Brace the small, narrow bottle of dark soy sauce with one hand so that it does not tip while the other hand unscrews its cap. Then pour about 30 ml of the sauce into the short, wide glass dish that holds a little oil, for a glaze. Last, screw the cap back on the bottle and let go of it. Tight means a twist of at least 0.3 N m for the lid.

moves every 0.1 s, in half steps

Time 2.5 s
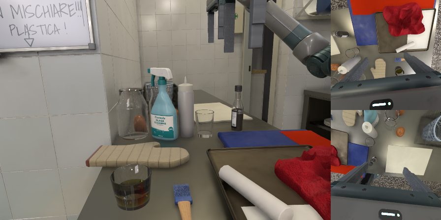C513 R555480474500600500494500600128e620431525 L544495372500600500506500400128e597443307

R503498499500500500460 L503498499500500500467
R503498499500514500460e490506499 L507500504503496499500
R503498499500536500460e487510502 L514504515504492495500
R503498499500564500468e487510502 L525512535507484490500
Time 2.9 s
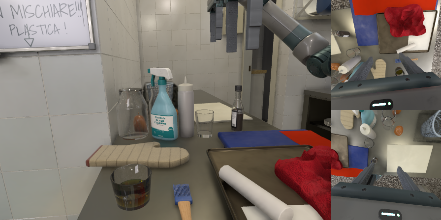C513 R555480474500600500502500600082e620431526 L544495373501600501508501400095e597443307

R503498499500592500500e492504499 L537520556512476483500
R503498499500610500500e495502496 L545526569515470478500
R503498499500618500500e497498495 L550528575519466474500
R503498497500622500500e492504498 L549530576521464473500
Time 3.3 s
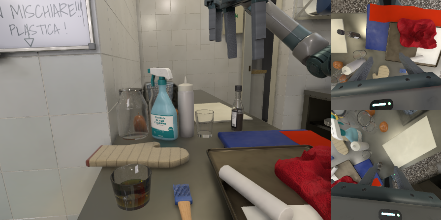C513 R555480474500600500563500578060e619432526 L552500385513599511527507404095e595445310

R503498497500624500500 L550532575521464473500
R503498497500624500500e492504499 L547536571521464473500
R503498499500624500500 L545538569521464473500
R503498499500622500500e494504498 L539542563521464473500
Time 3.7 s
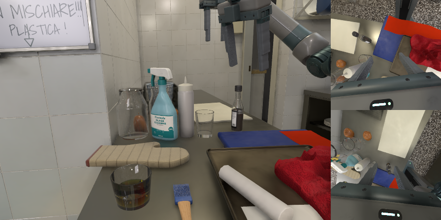C513 R555480474500600500597500526060e619432526 L558506396523594524545512412095e592449310

R504498499500622500500e492504498 L534550557523466474500
R503498497500622500500e492504498 L525560546524466476500
R503498497500624500500e490504499 L516568536526464479500
R503498497500624500500 L506574527525462481500
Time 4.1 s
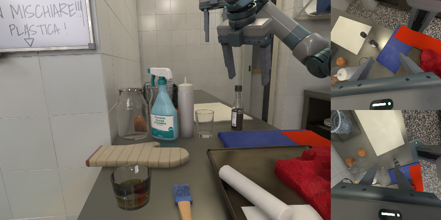C513 R555480474500600500590500456060e619432526 L563516405529586541564515425095e589458304

R503498497502624501500e495500496 L503576522524460483500e495562448
R503498499502624501500e495498494 L502572526522460484500
R503498499500624500500e492504498 L505564531521458486500
R504498499500622500500e492504499 L510558541519458485500
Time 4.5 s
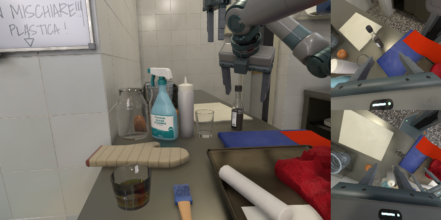C513 R555480474500600500530500405060e619432526 L563529410525576561583516446095e589467297

R504498499500622500500e494502498 L515550547520458483500
R503498499500622500500e495500496 L519544554521460481500
R503498499500624500500e497498495 L522540557523460482500
R503498499500624500500e493504496 L522536562523460482500
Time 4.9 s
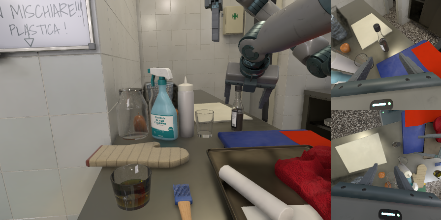C513 R555480474500600500460500408060e619432526 L566537419516566574595511469095e588472294

R503498499500624500500e495502496 L526534565523462482500
R503498499500624500500e492504498 L526530565523464482500
R502498501500624500500 L526528563522466484500
R503498499500612500500e492502498 L523522553519472485500
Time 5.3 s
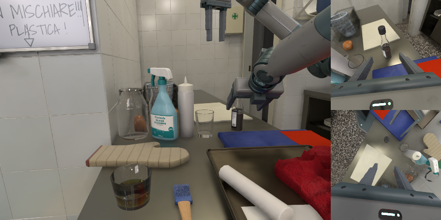C513 R555480474500600500414500449060e620432526 L569542429507556583599505489095e586474297

R503498499502594501500 L518514537514478490500
R503498499502566501500 L512508523
L505502510505494497500
R505496497500514500500 L503500503
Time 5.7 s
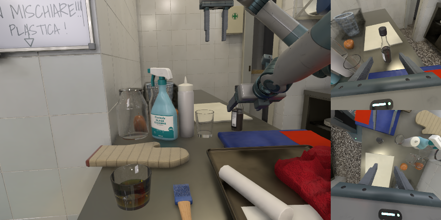C513 R555480474500600500400500492060e620431525 L571545434501550586600500498095e584473301

hold
R503498499
hold
hold
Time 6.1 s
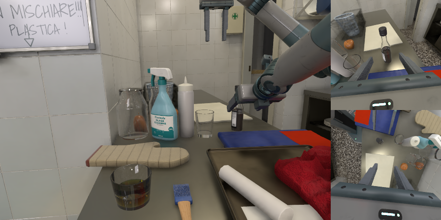C513 R555480474500600500400500493060e620431526 L571545434501550587600500499095e584474301

R503498499
R505496497 L504498499
L504496499
hold
hold
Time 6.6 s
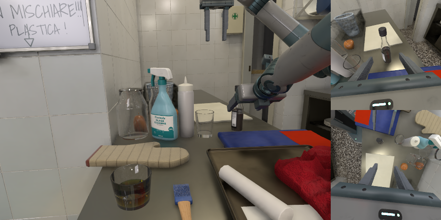C513 R555479474500600500400500492060e620431526 L571544434501550587600500499095e584473301

hold
R514498483500498500500 L504504508
R526502464500494500500 L506512521
R547514437500486500500 L506524540
R562532417500482500500 L506530552
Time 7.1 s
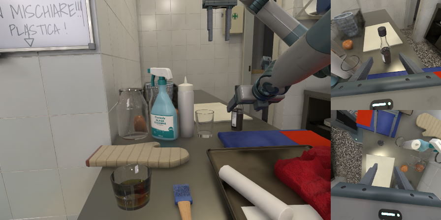C513 R558480469500600500401500489060e621430525 L572546438501550587600500498095e582473304

R566560412500480500500e475516498 L506534561
R559588420500482500500e463528503 L506534561
R547610437498484499500e460534508 L503534558
R537624451498488499500 L501532555
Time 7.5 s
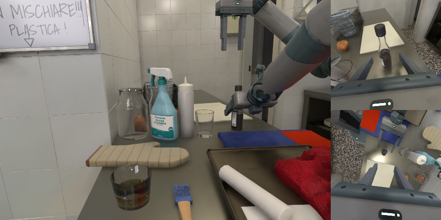C513 R568493456500600501402500479060e617432524 L572552448502550587600500498095e577475316

R531624462498490499500 L504526547
R527616469498492499500 L504522541
R520590477 L504516528
R514564483498496499500 L502510520
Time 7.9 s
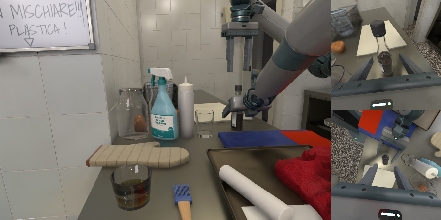C513 R572513450500600501403500474060e611437525 L573557455502550587600500498095e574477325

R510534488 L501504509500500500500
R506514494
hold
L503498499500500500475
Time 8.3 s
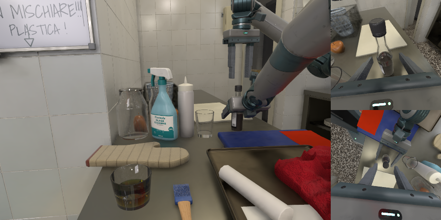C513 R573517449500600500404500473060e610438525 L572558457502550587600500498095e574478327

L503498499
hold
hold
L503498497500500500460
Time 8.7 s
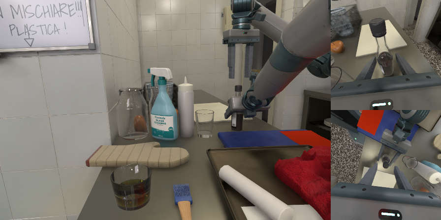C513 R573517449500600500404500473060e610438525 L572558457502550587600500498070e574478327

L503498497500500500460
L503498499500500500460
L503498499500500500490
L503498499499500502490
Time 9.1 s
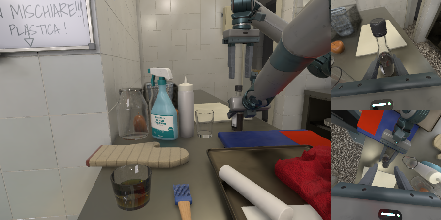C513 R573517449500600500404500473060e610438525 L573558457502550587600499498045e574478327

L503498499499500502490
hold
hold
hold
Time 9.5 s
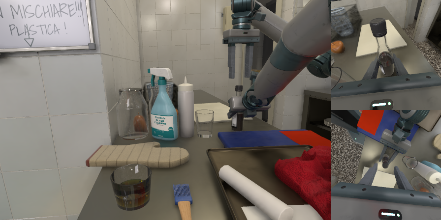C513 R573517449500600500404500473060e610438525 L573558457502550586600500498045e574477327

hold
hold
hold
L501498496
hold
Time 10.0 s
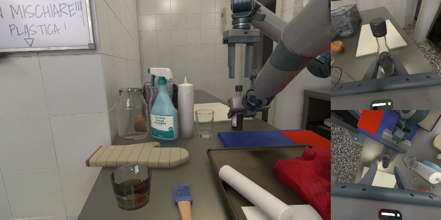C513 R573517449500600500404500473060e610438525 L573558457502550586600500498045e574477327

hold
hold
R503512499
R503528499
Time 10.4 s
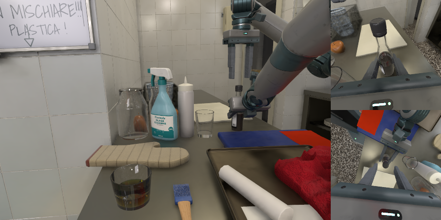C513 R573518449500600500404500473060e609438525 L572558456501550586600500498045e574477327

R503548499
R503558499500500500485
R504552499
R503536499e487510496
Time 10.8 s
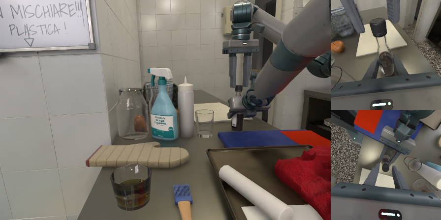C513 R573527449500600500404500473045e607441525 L572558456502550586600500498045e574477327

R503518499
hold
hold
R503498499500500500460
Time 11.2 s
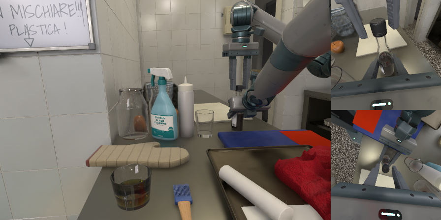C513 R573529449500600500404500473045e606442525 L572558456501550586600500498045e574477327

R503498499500500500460
R503498499500500500473
hold
hold
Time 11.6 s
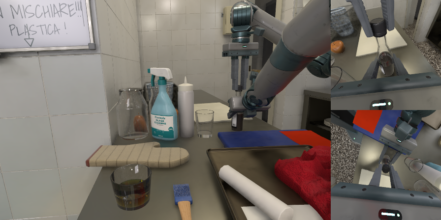C513 R573529450500600500404500473026e606442525 L572558456502550586600500498045e574477327

hold
R503498497502474501500
R503498497502446501500
R503498499500408500500
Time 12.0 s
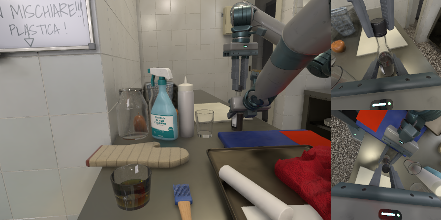C513 R573529449500600500410500457026e605443525 L572558456500550587600500500045e574476328

R503498499500380500500e476542516 L504498499500504500500
R503498499500362500500
R503500499500358500500
R501500496500358500500e474544511
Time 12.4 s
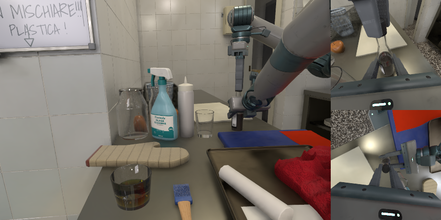C513 R573529450501600501465501406026e602450528 L572558456502550587600500498045e574478326

R503500497498358499500
R503500497498356499500e478540510
R503500497498356499500
R501500496498356499500
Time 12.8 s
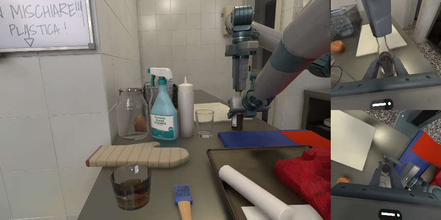C513 R573529450500600501546501411026e598456530 L572558456502550587600500498045e574478326

R501500496498356499500e479542506
R501500496498358499500
R503502497498358499500
R504502495498358499500e482540505
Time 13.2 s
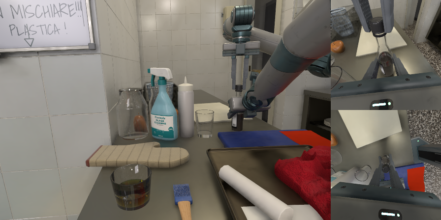C513 R573529450500600501596501473026e595463531 L572558456502550587600500498045e574478326

R504502495499356497500
R504502495499356497500e481536500
R504502495499356497500
R504502495499356497500
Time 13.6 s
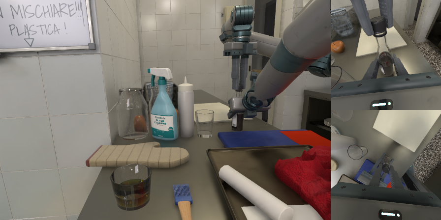C513 R572528450499600501584500553026e592468531 L573557456502550587600500498045e574478326

R506502495499356497500e482538498
R505504497499356497500
R505504497501356498500e484534497
R505504497501358498500
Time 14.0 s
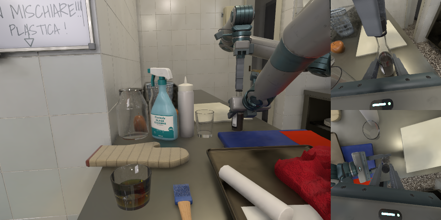C513 R572528450499600500517500599026e590474532 L573558456502550587600500498045e574478327

R505504497501360498500
R505504497501378498500e483532493
R505502497501402498500
R505494497501438498500
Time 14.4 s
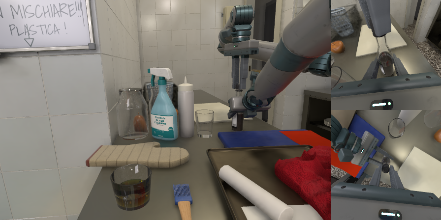C513 R572528450500600500452500588026e588479531 L573558456502550587600500498045e574477327

R505486497
R503486497500488500500
R503488497
hold
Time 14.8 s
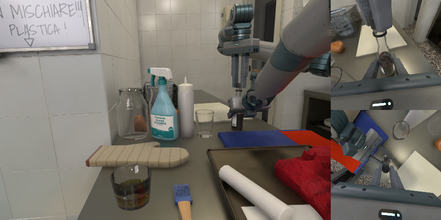C513 R573527450500600500444500583026e588479531 L572558457501550587600500498045e574477327

hold
hold
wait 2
R503498497
R504498495
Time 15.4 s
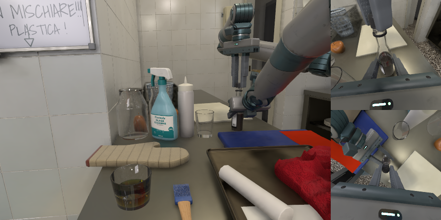C513 R573527450500600500444500583026e588479531 L572558456501550587600500498045e574477327

hold
hold
hold
hold
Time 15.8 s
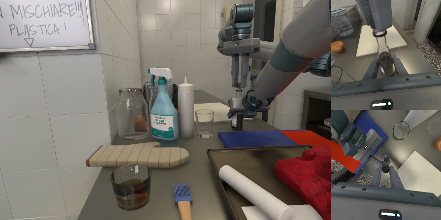C513 R573527449500600500445500583026e587479530 L572557456501550587600500498045e574477327

R503468499
R503438499e507462490 L503496499
R503402497e519428487 L501490498
R503382497502500501500e532400485 L500476494500498500500
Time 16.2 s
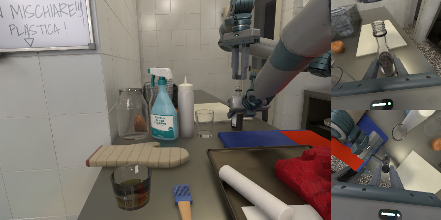C513 R572519449500600499444501583026e589473529 L572557456502550586600500498045e574477327

R505368497e538394480 L488452477499496502500
R505368497e540398479 L475432459499494504500
R505392497e537418482 L455420436498494508500
R503424499e526442485 L442420419497494510500
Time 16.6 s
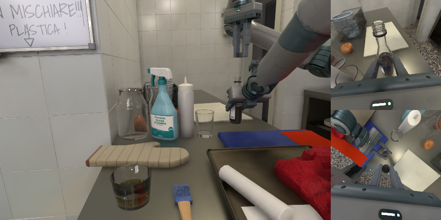C513 R573496449500600500444500583026e595456526 L567547449498551586600502501045e578469321

R501458498e513470492 L430428404496494511500
L423436398496494511500
L421446393494496513500
L421452391494496513500
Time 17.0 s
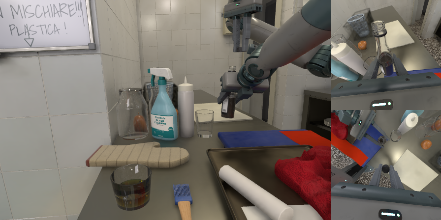C513 R572493449500600500444500583026e598452526 L554536432492553584599509504045e585466304

L419458391493496515500
L417462390493494515500
L415466389493494515500
L414472389493496515500
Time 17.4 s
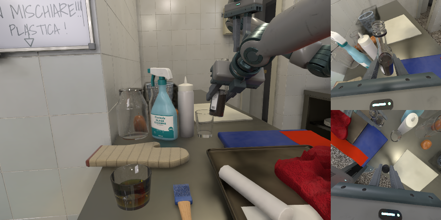C513 R573493449500600500444500583026e598452526 L540530414485556582598518506045e592469290

L414476389493496517500
L412480388493496517500e522528457
L411482390492494518500e520522464
L409484391490496518500
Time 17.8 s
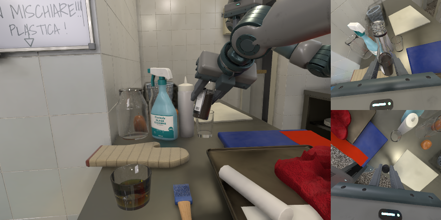C513 R572493449500600500444500583026e598452526 L526528398479557579596526507045e596474281

L409488391490496520500
L407492391490496520500
L404498392490494520500
L404502394487494521500
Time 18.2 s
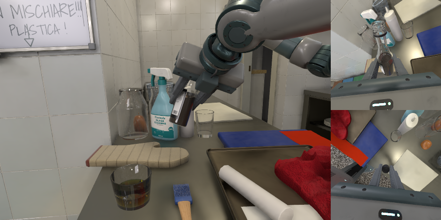C513 R572493449500600500444500583026e598452526 L510527380471559576593537507045e598479277

L401508395486494523500e491528501
R504498501 L400510397486494525500e487526507
L400518399485494527500
L399524401485494527500
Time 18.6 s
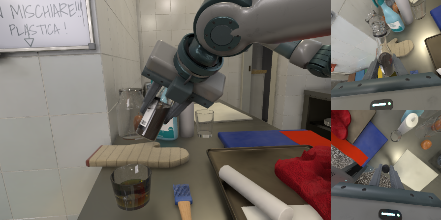C513 R573493449500600500444500583026e598452526 L491529360459560569586551506045e596484277

L397534407483494528500
L394540410482494530500
L394550418479494533500
L395560427478494535500
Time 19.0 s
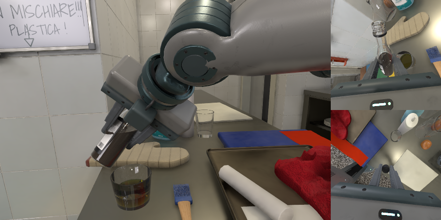C513 R573493449500600500444500583026e598452526 L472537345447558562575566502045e592492281

L404566440478494537500
L414570454478494535500
L434558469483494528500
L455542484488496519500
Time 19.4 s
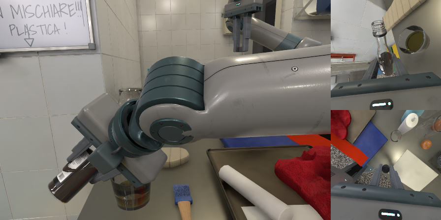C513 R572493449500600500444500583026e598452526 L458548337436554554562578496045e587503286

L477522495492498512500
hold
hold
hold
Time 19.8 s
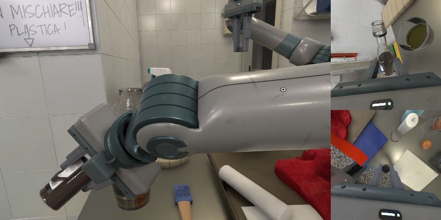C513 R573493449500600500444500583026e598452526 L456550337433553552559580494045e585506288

L504496501
hold
hold
hold
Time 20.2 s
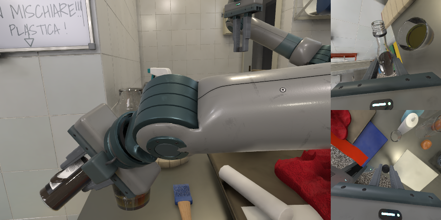C513 R573493449500600500444500583026e598452526 L456551337433553552559580494045e585506288

R503498503 L505494504
hold
hold
hold
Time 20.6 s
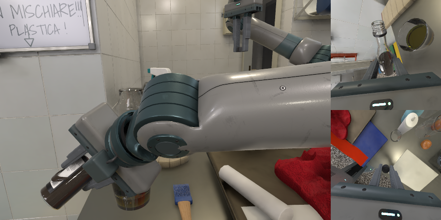C513 R573493449500600500444500583026e598452526 L456550337433553552559580494045e585506288

hold
L495498496496498507500
L487500494491498514500e493506508
L478504489485500520500
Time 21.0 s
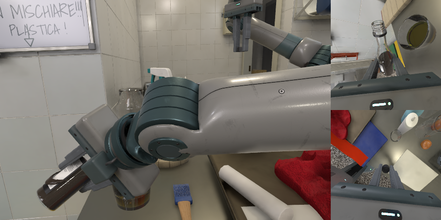C513 R573493449500600500444500583026e598452526 L455551336431552550556583492045e585506288

L475506486483500526500
L473510485480500529500
R502500501 L474510483480500529500
L478508485480500529500
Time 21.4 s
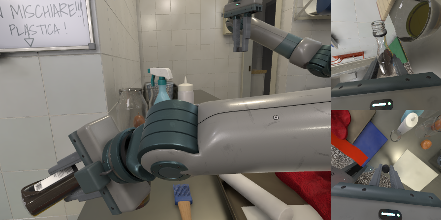C513 R573493449500600500444500583026e598452526 L450553334424546546544589484045e585510288

L481508486480500529500
L488500492483500526500
L494492494486500523500
L499484497488500517500
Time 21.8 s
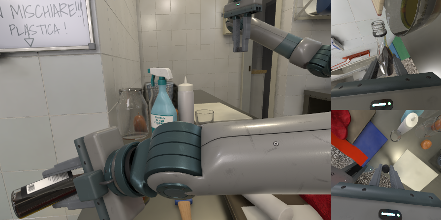C513 R572493449500600500444500583026e598452526 L447553332417537542528592474045e586514288

L501480498491500516500
L502480501492500512500
L503484503495500509500
L504488501
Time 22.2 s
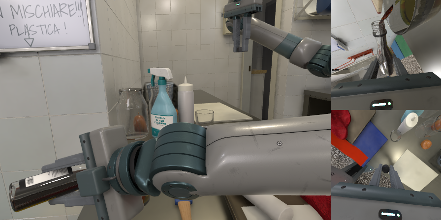C513 R573493449500600500444500583026e598452526 L446551332415534540522593470045e587514287

L504492501497500503500
hold
hold
hold
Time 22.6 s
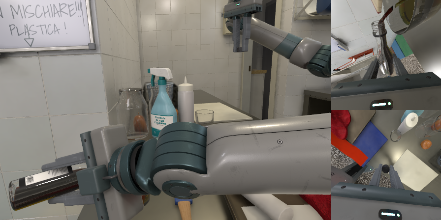C513 R572493449500600500444500583026e598452526 L446551332414533540521593469045e587514286

hold
hold
hold
hold
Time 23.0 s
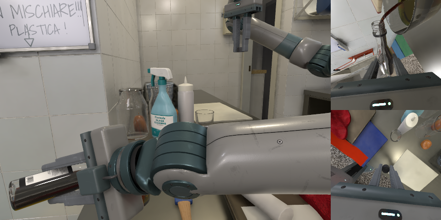C513 R572493449500600500444500583026e598452526 L446551332414533540521593469045e587514286

hold
hold
hold
hold
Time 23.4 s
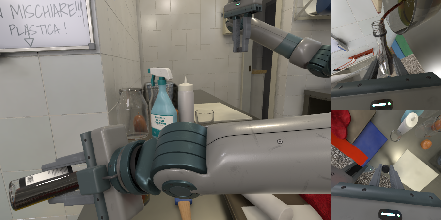C513 R572493449500600500444500583026e598452526 L446551332414533540521593469045e587514286

hold
hold
L504498501503500499500
L506506502507500492500
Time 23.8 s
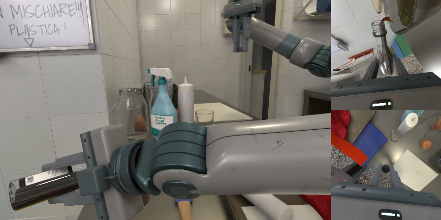C513 R573493449500600500444500583026e598452526 L446551332415533540522593469045e587514286

L507516504511500485500
L512512508516500476500
L518502510520498469500
L523490514522498465500
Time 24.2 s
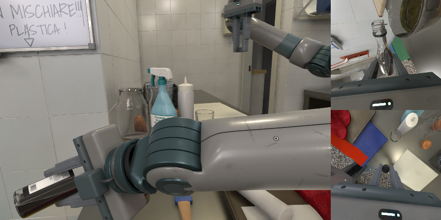C513 R572493449500600500444500583026e598452526 L448553333419540543533592477045e586514288

L529484515522500465500
L532480518524500465500
L533482521524500465500
L528484517519500473500
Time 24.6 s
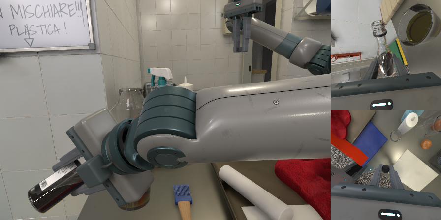C513 R573493449500600500444500583026e598452526 L453551336429550549553584491045e585508289

L523488514513500479500
L516490509508500488500
hold
hold
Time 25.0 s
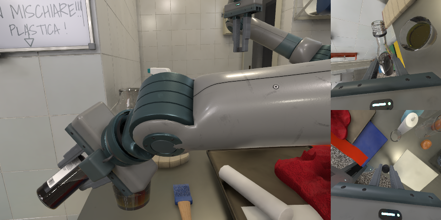C513 R572493449500600500444500583026e598452526 L455550337433553552559580494045e585506289

hold
hold
hold
hold
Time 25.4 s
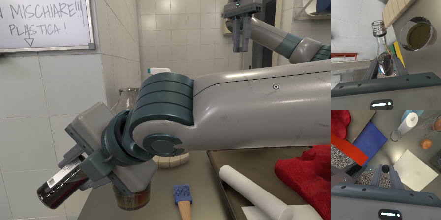C513 R572493449500600500444500583026e598452526 L455550337433553552559580495045e584506289

L502498501
hold
hold
hold
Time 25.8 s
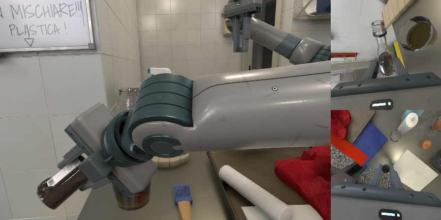C513 R572493449500600500444500583026e598452526 L454550337433553552559580495045e584506290

hold
hold
hold
hold
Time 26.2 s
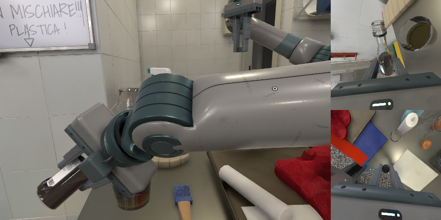C513 R573493449500600500444500583026e598452526 L454550337433553552559580495045e584506290

hold
L517484505504502495500
L532468510507502490500
L558442523513504479500e514450481
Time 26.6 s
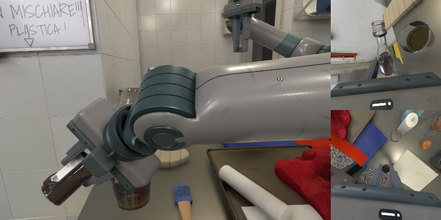C513 R572493449500600500444500583026e598452526 L457548338435554554562578496045e585505289

L583426537518504470500e521434473
L601420553521506467500e527430469
L609426568522506465500
L612438577521506467500
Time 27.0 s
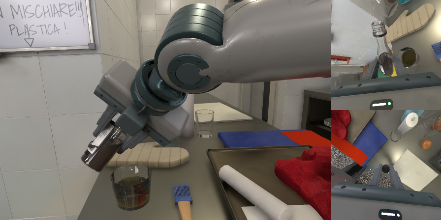C513 R573493449500600500444500583026e598452526 L471537345445558561574567502045e590493282

L611446586521506467500
L611456592518506470500
L612464596517506472500e518460489
L611472600515506473500
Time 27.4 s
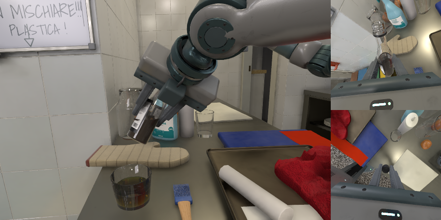C513 R572493449500600500444500583026e598452526 L489529360458560568585553507045e595485278

L610478604514506475500
L607482605514506475500
L605488607514506477500
L603494606513506479500
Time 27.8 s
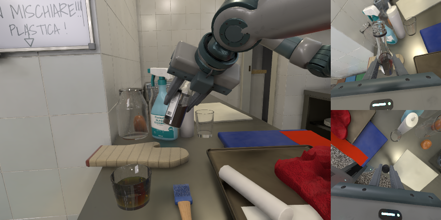C513 R573493449500600500444500583026e598452526 L508527379469559575592538508045e597479278

L600498607510504480500e494472519
L600502607510504480500e487472527
L600504609510504482500
L598510609510506482500
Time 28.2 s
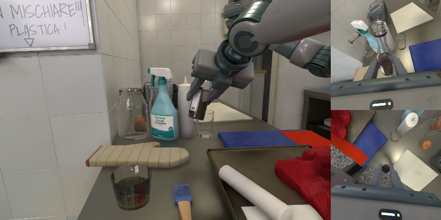C513 R573493449500600500444500583026e598452526 L523527395476558578596528508045e596474281

L596512608510506482500
R502498501 L596518608507506483500
L594520607507504483500
L593524609507504485500
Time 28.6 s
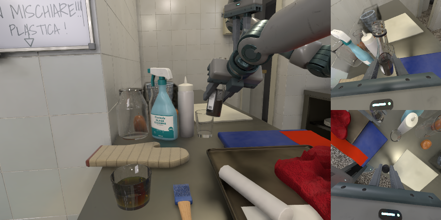C513 R572493449500600500444500583026e598452526 L540531416485556582598517506045e592470288

L591528609509504486500
L590532608508506488500
L588536606506506487500
L586542605506506487500
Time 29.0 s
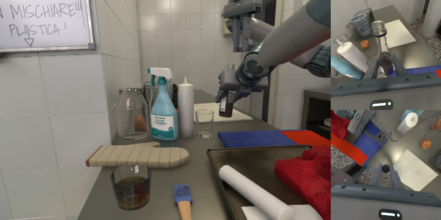C513 R572493450500600500444500583026e598452526 L555537434492553584600509504045e586467301

L585548602506504487500
L580558599506506489500
R503500499 L576564591506506489500
R503516499 L562568574503506490500
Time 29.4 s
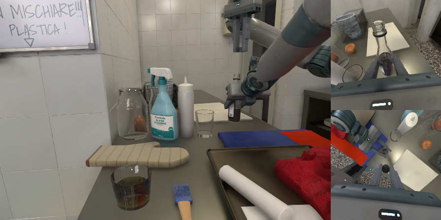C513 R573493450500600500444500583026e598452526 L566545449497551586600503501045e579468318

R503536497 L548566555502506494500
R503570497 L530552532501504496500
R503596497e486546519 L518538516
R505610497e485550520 L509524505
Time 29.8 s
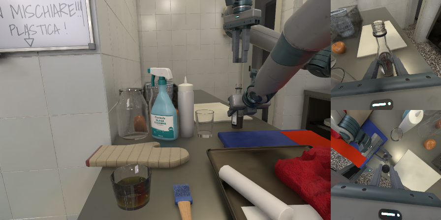C513 R572503450500600500444500583026e596457528 L572555456501550586600500499045e575474327

R505608497e486550519 L504512501500502500500
R505586497e485544514 L503504499
R503560499e489532509
R503532499
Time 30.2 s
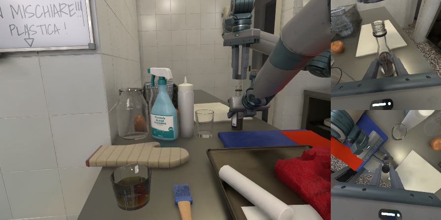C513 R572519450500600500445500583026e594464530 L573557457502550586600500498045e574476328

hold
hold
hold
hold
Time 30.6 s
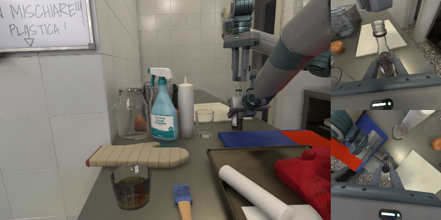C513 R573521450500600500444500583026e594465531 L573557457502550586600500498045e574477327

hold
hold
R502496494 L503498497
hold
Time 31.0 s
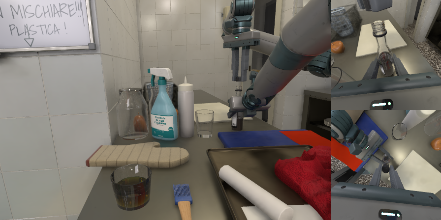C513 R573520450500600500444500583026e594465531 L573557457502550586600500498045e574477327

L502498494
R503498497
hold
hold
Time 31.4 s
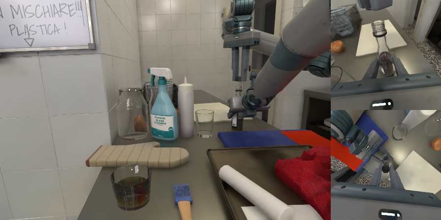C513 R573520449500600500444500583026e594464530 L572557456502550586600500498045e574477327

R503506499
R503514499
R501524498
R501532498
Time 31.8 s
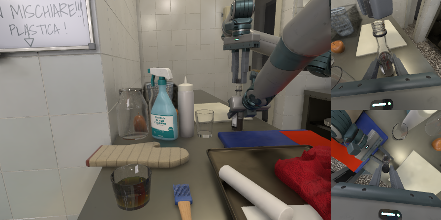C513 R572523449500600500444500583026e593466531 L572557456502550586600500498045e574477327

R501532498
R503528499
R503522499
R503518499
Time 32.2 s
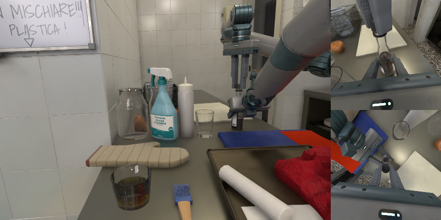C513 R572528449500600500444500583026e592469531 L572557456502550586600500498045e574477327

hold
L503496499
hold
hold
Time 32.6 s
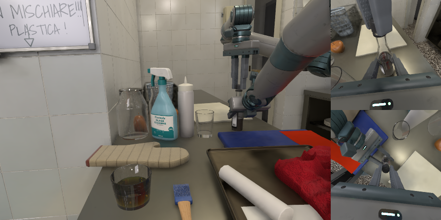C513 R572528449500600500444500583026e592469531 L573558456502550586600500498045e574477327

R503504499500524500500
R503504499500550500500e504490499
R503504499500584500500
R503504499500610500500e511474497
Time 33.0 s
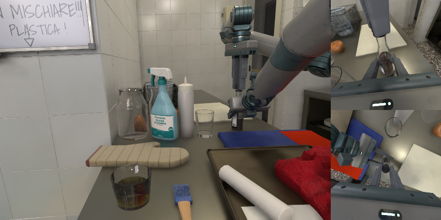C513 R572528450500600500465500594026e593467531 L573558456502550586600500498045e574477327

R503504497501626498500
R503504497501632498500e513468493
R503502497500634500500
R503502497500634500500
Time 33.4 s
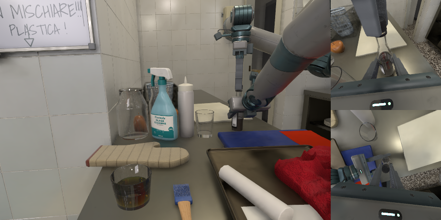C513 R572528450500600500546500589026e596462531 L573558456502550587600499498045e574478326

R503502497500634500500e513470493
R503502497498634499500
R503502497498634499500e517464493
R503502497498634499500
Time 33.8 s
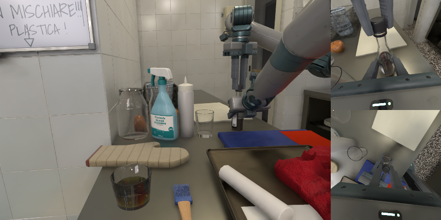C513 R572529450500600500595500532026e598456530 L573558456502550587600499498045e574478326

R503502497498634499500
R501502496498634499500e516464488
R501500496498634499500
R502500494500634500500
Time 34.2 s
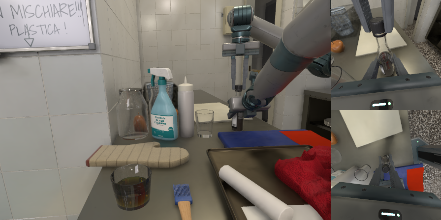C513 R572529450500600501590500457026e602450528 L572558456502550586600499498045e574478326

R502500494500636500500e519460481
R502500494500636500500
R501500496497636501500e523458480
R501500496497634501500
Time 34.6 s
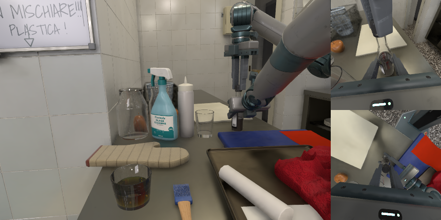C513 R572529450501600501534500406026e605443525 L572558456502550586600499498045e574478326

R501500496499634502500e524454476
R501500496499634502500
R501498496499634502500e525450466
R501498496499634502500
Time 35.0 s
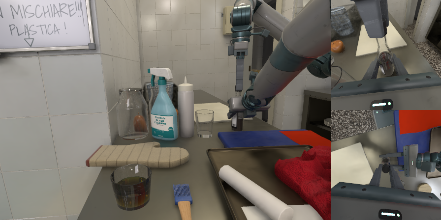C513 R573529450501600501459501409026e610435521 L572558456502550586600499498045e574478327

R501498498499634502500e517466474
R501498498499628502500e507486485
R501500498499614502500e492512506
R499500497499596502500e480528517
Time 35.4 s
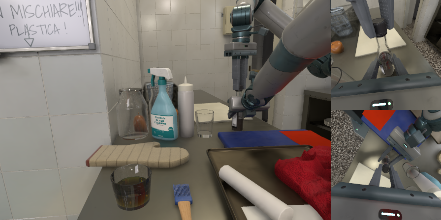C513 R573529449500600500411500455027e612431518 L573557456504550586600499496045e574478326

R499498497500566500500
hold
hold
hold
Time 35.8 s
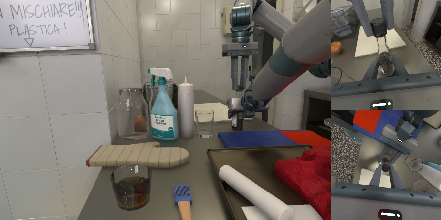C513 R572529450501600501404501473026e610434520 L573557456505549587600499495045e573481324

hold
hold
R501500498499508502534
hold
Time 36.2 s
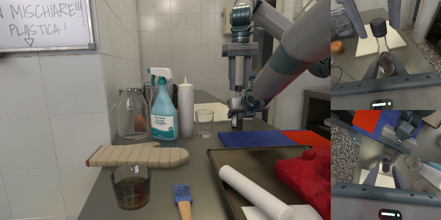C513 R572529449501600500403501475060e610434520 L572557456502550587600499498045e574480325

R503498499
R503496499500502500500
R503488497e494512506 L503498497502500501540
R501468496e493518515 L501498496502500501540
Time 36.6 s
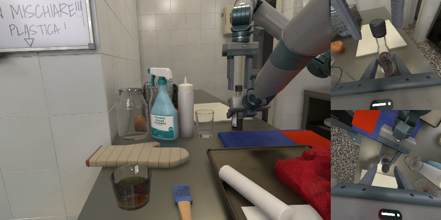C513 R572529449500600500403500476060e610434521 L573557457502550586600500498053e574477327

R503442499e501514517 L502496492500500500540
R503416499 L504488482500500500511
R504402499 L504476461
R503400497 L502458435
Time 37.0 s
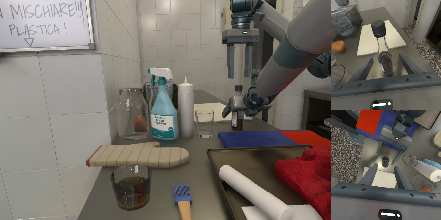C513 R572517450500600500403500476060e612434523 L573556454502550586600500498095e575476324

R503412497 L499444416
R501434496 L500434408
R503458499 L501430410
R503478499 L503430419
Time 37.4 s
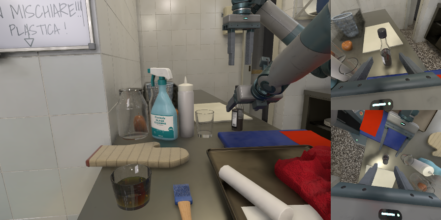C513 R572505449500600500403500476060e616431522 L572545438501550587600500499095e581472307

L503438432
L502452448
L502470467
L503484484
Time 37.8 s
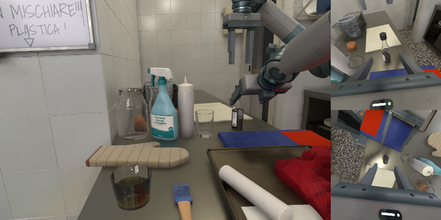C513 R572504449500600500403500476060e616431522 L572537430501550587600500498095e588471295

hold
hold
hold
L503498499
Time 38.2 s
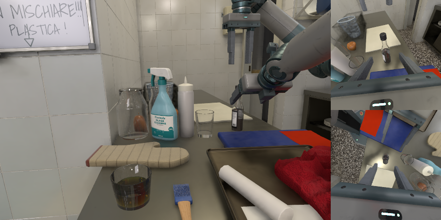C513 R572504449500600500403501476060e616431522 L572537429502550587600500498095e588471294

hold
R504498501
hold
hold
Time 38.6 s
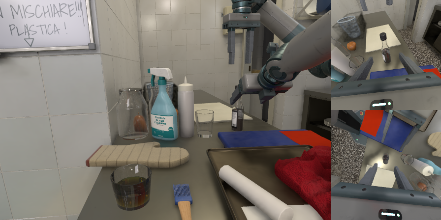C513 R572504449500600500403500476060e616431522 L572537429502550587600500498095e588471294

hold
hold
hold
hold
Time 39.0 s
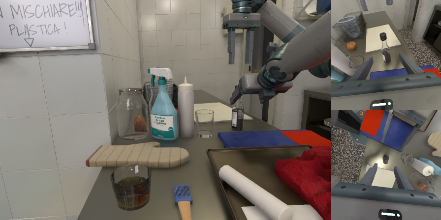C513 R572504450500600500403500476060e616431522 L572537429502550587600500498095e588471294

hold
hold
hold
hold
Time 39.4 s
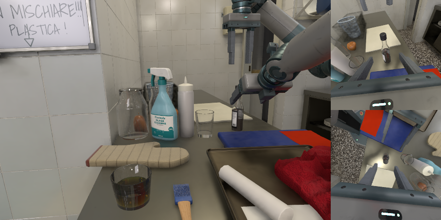C513 R572504450500600500403500476060e616431522 L572537429502550587600500498095e588471294

hold
hold
hold
hold
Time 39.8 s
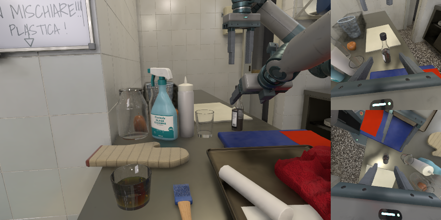C513 R572504450500600500403500476060e616431522 L572537429502550587600500498095e588471294

hold
hold
hold
hold
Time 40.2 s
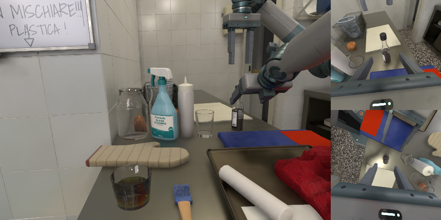C513 R572504450500600500403500476060e616431522 L572537429502550587600500498095e588471294

done
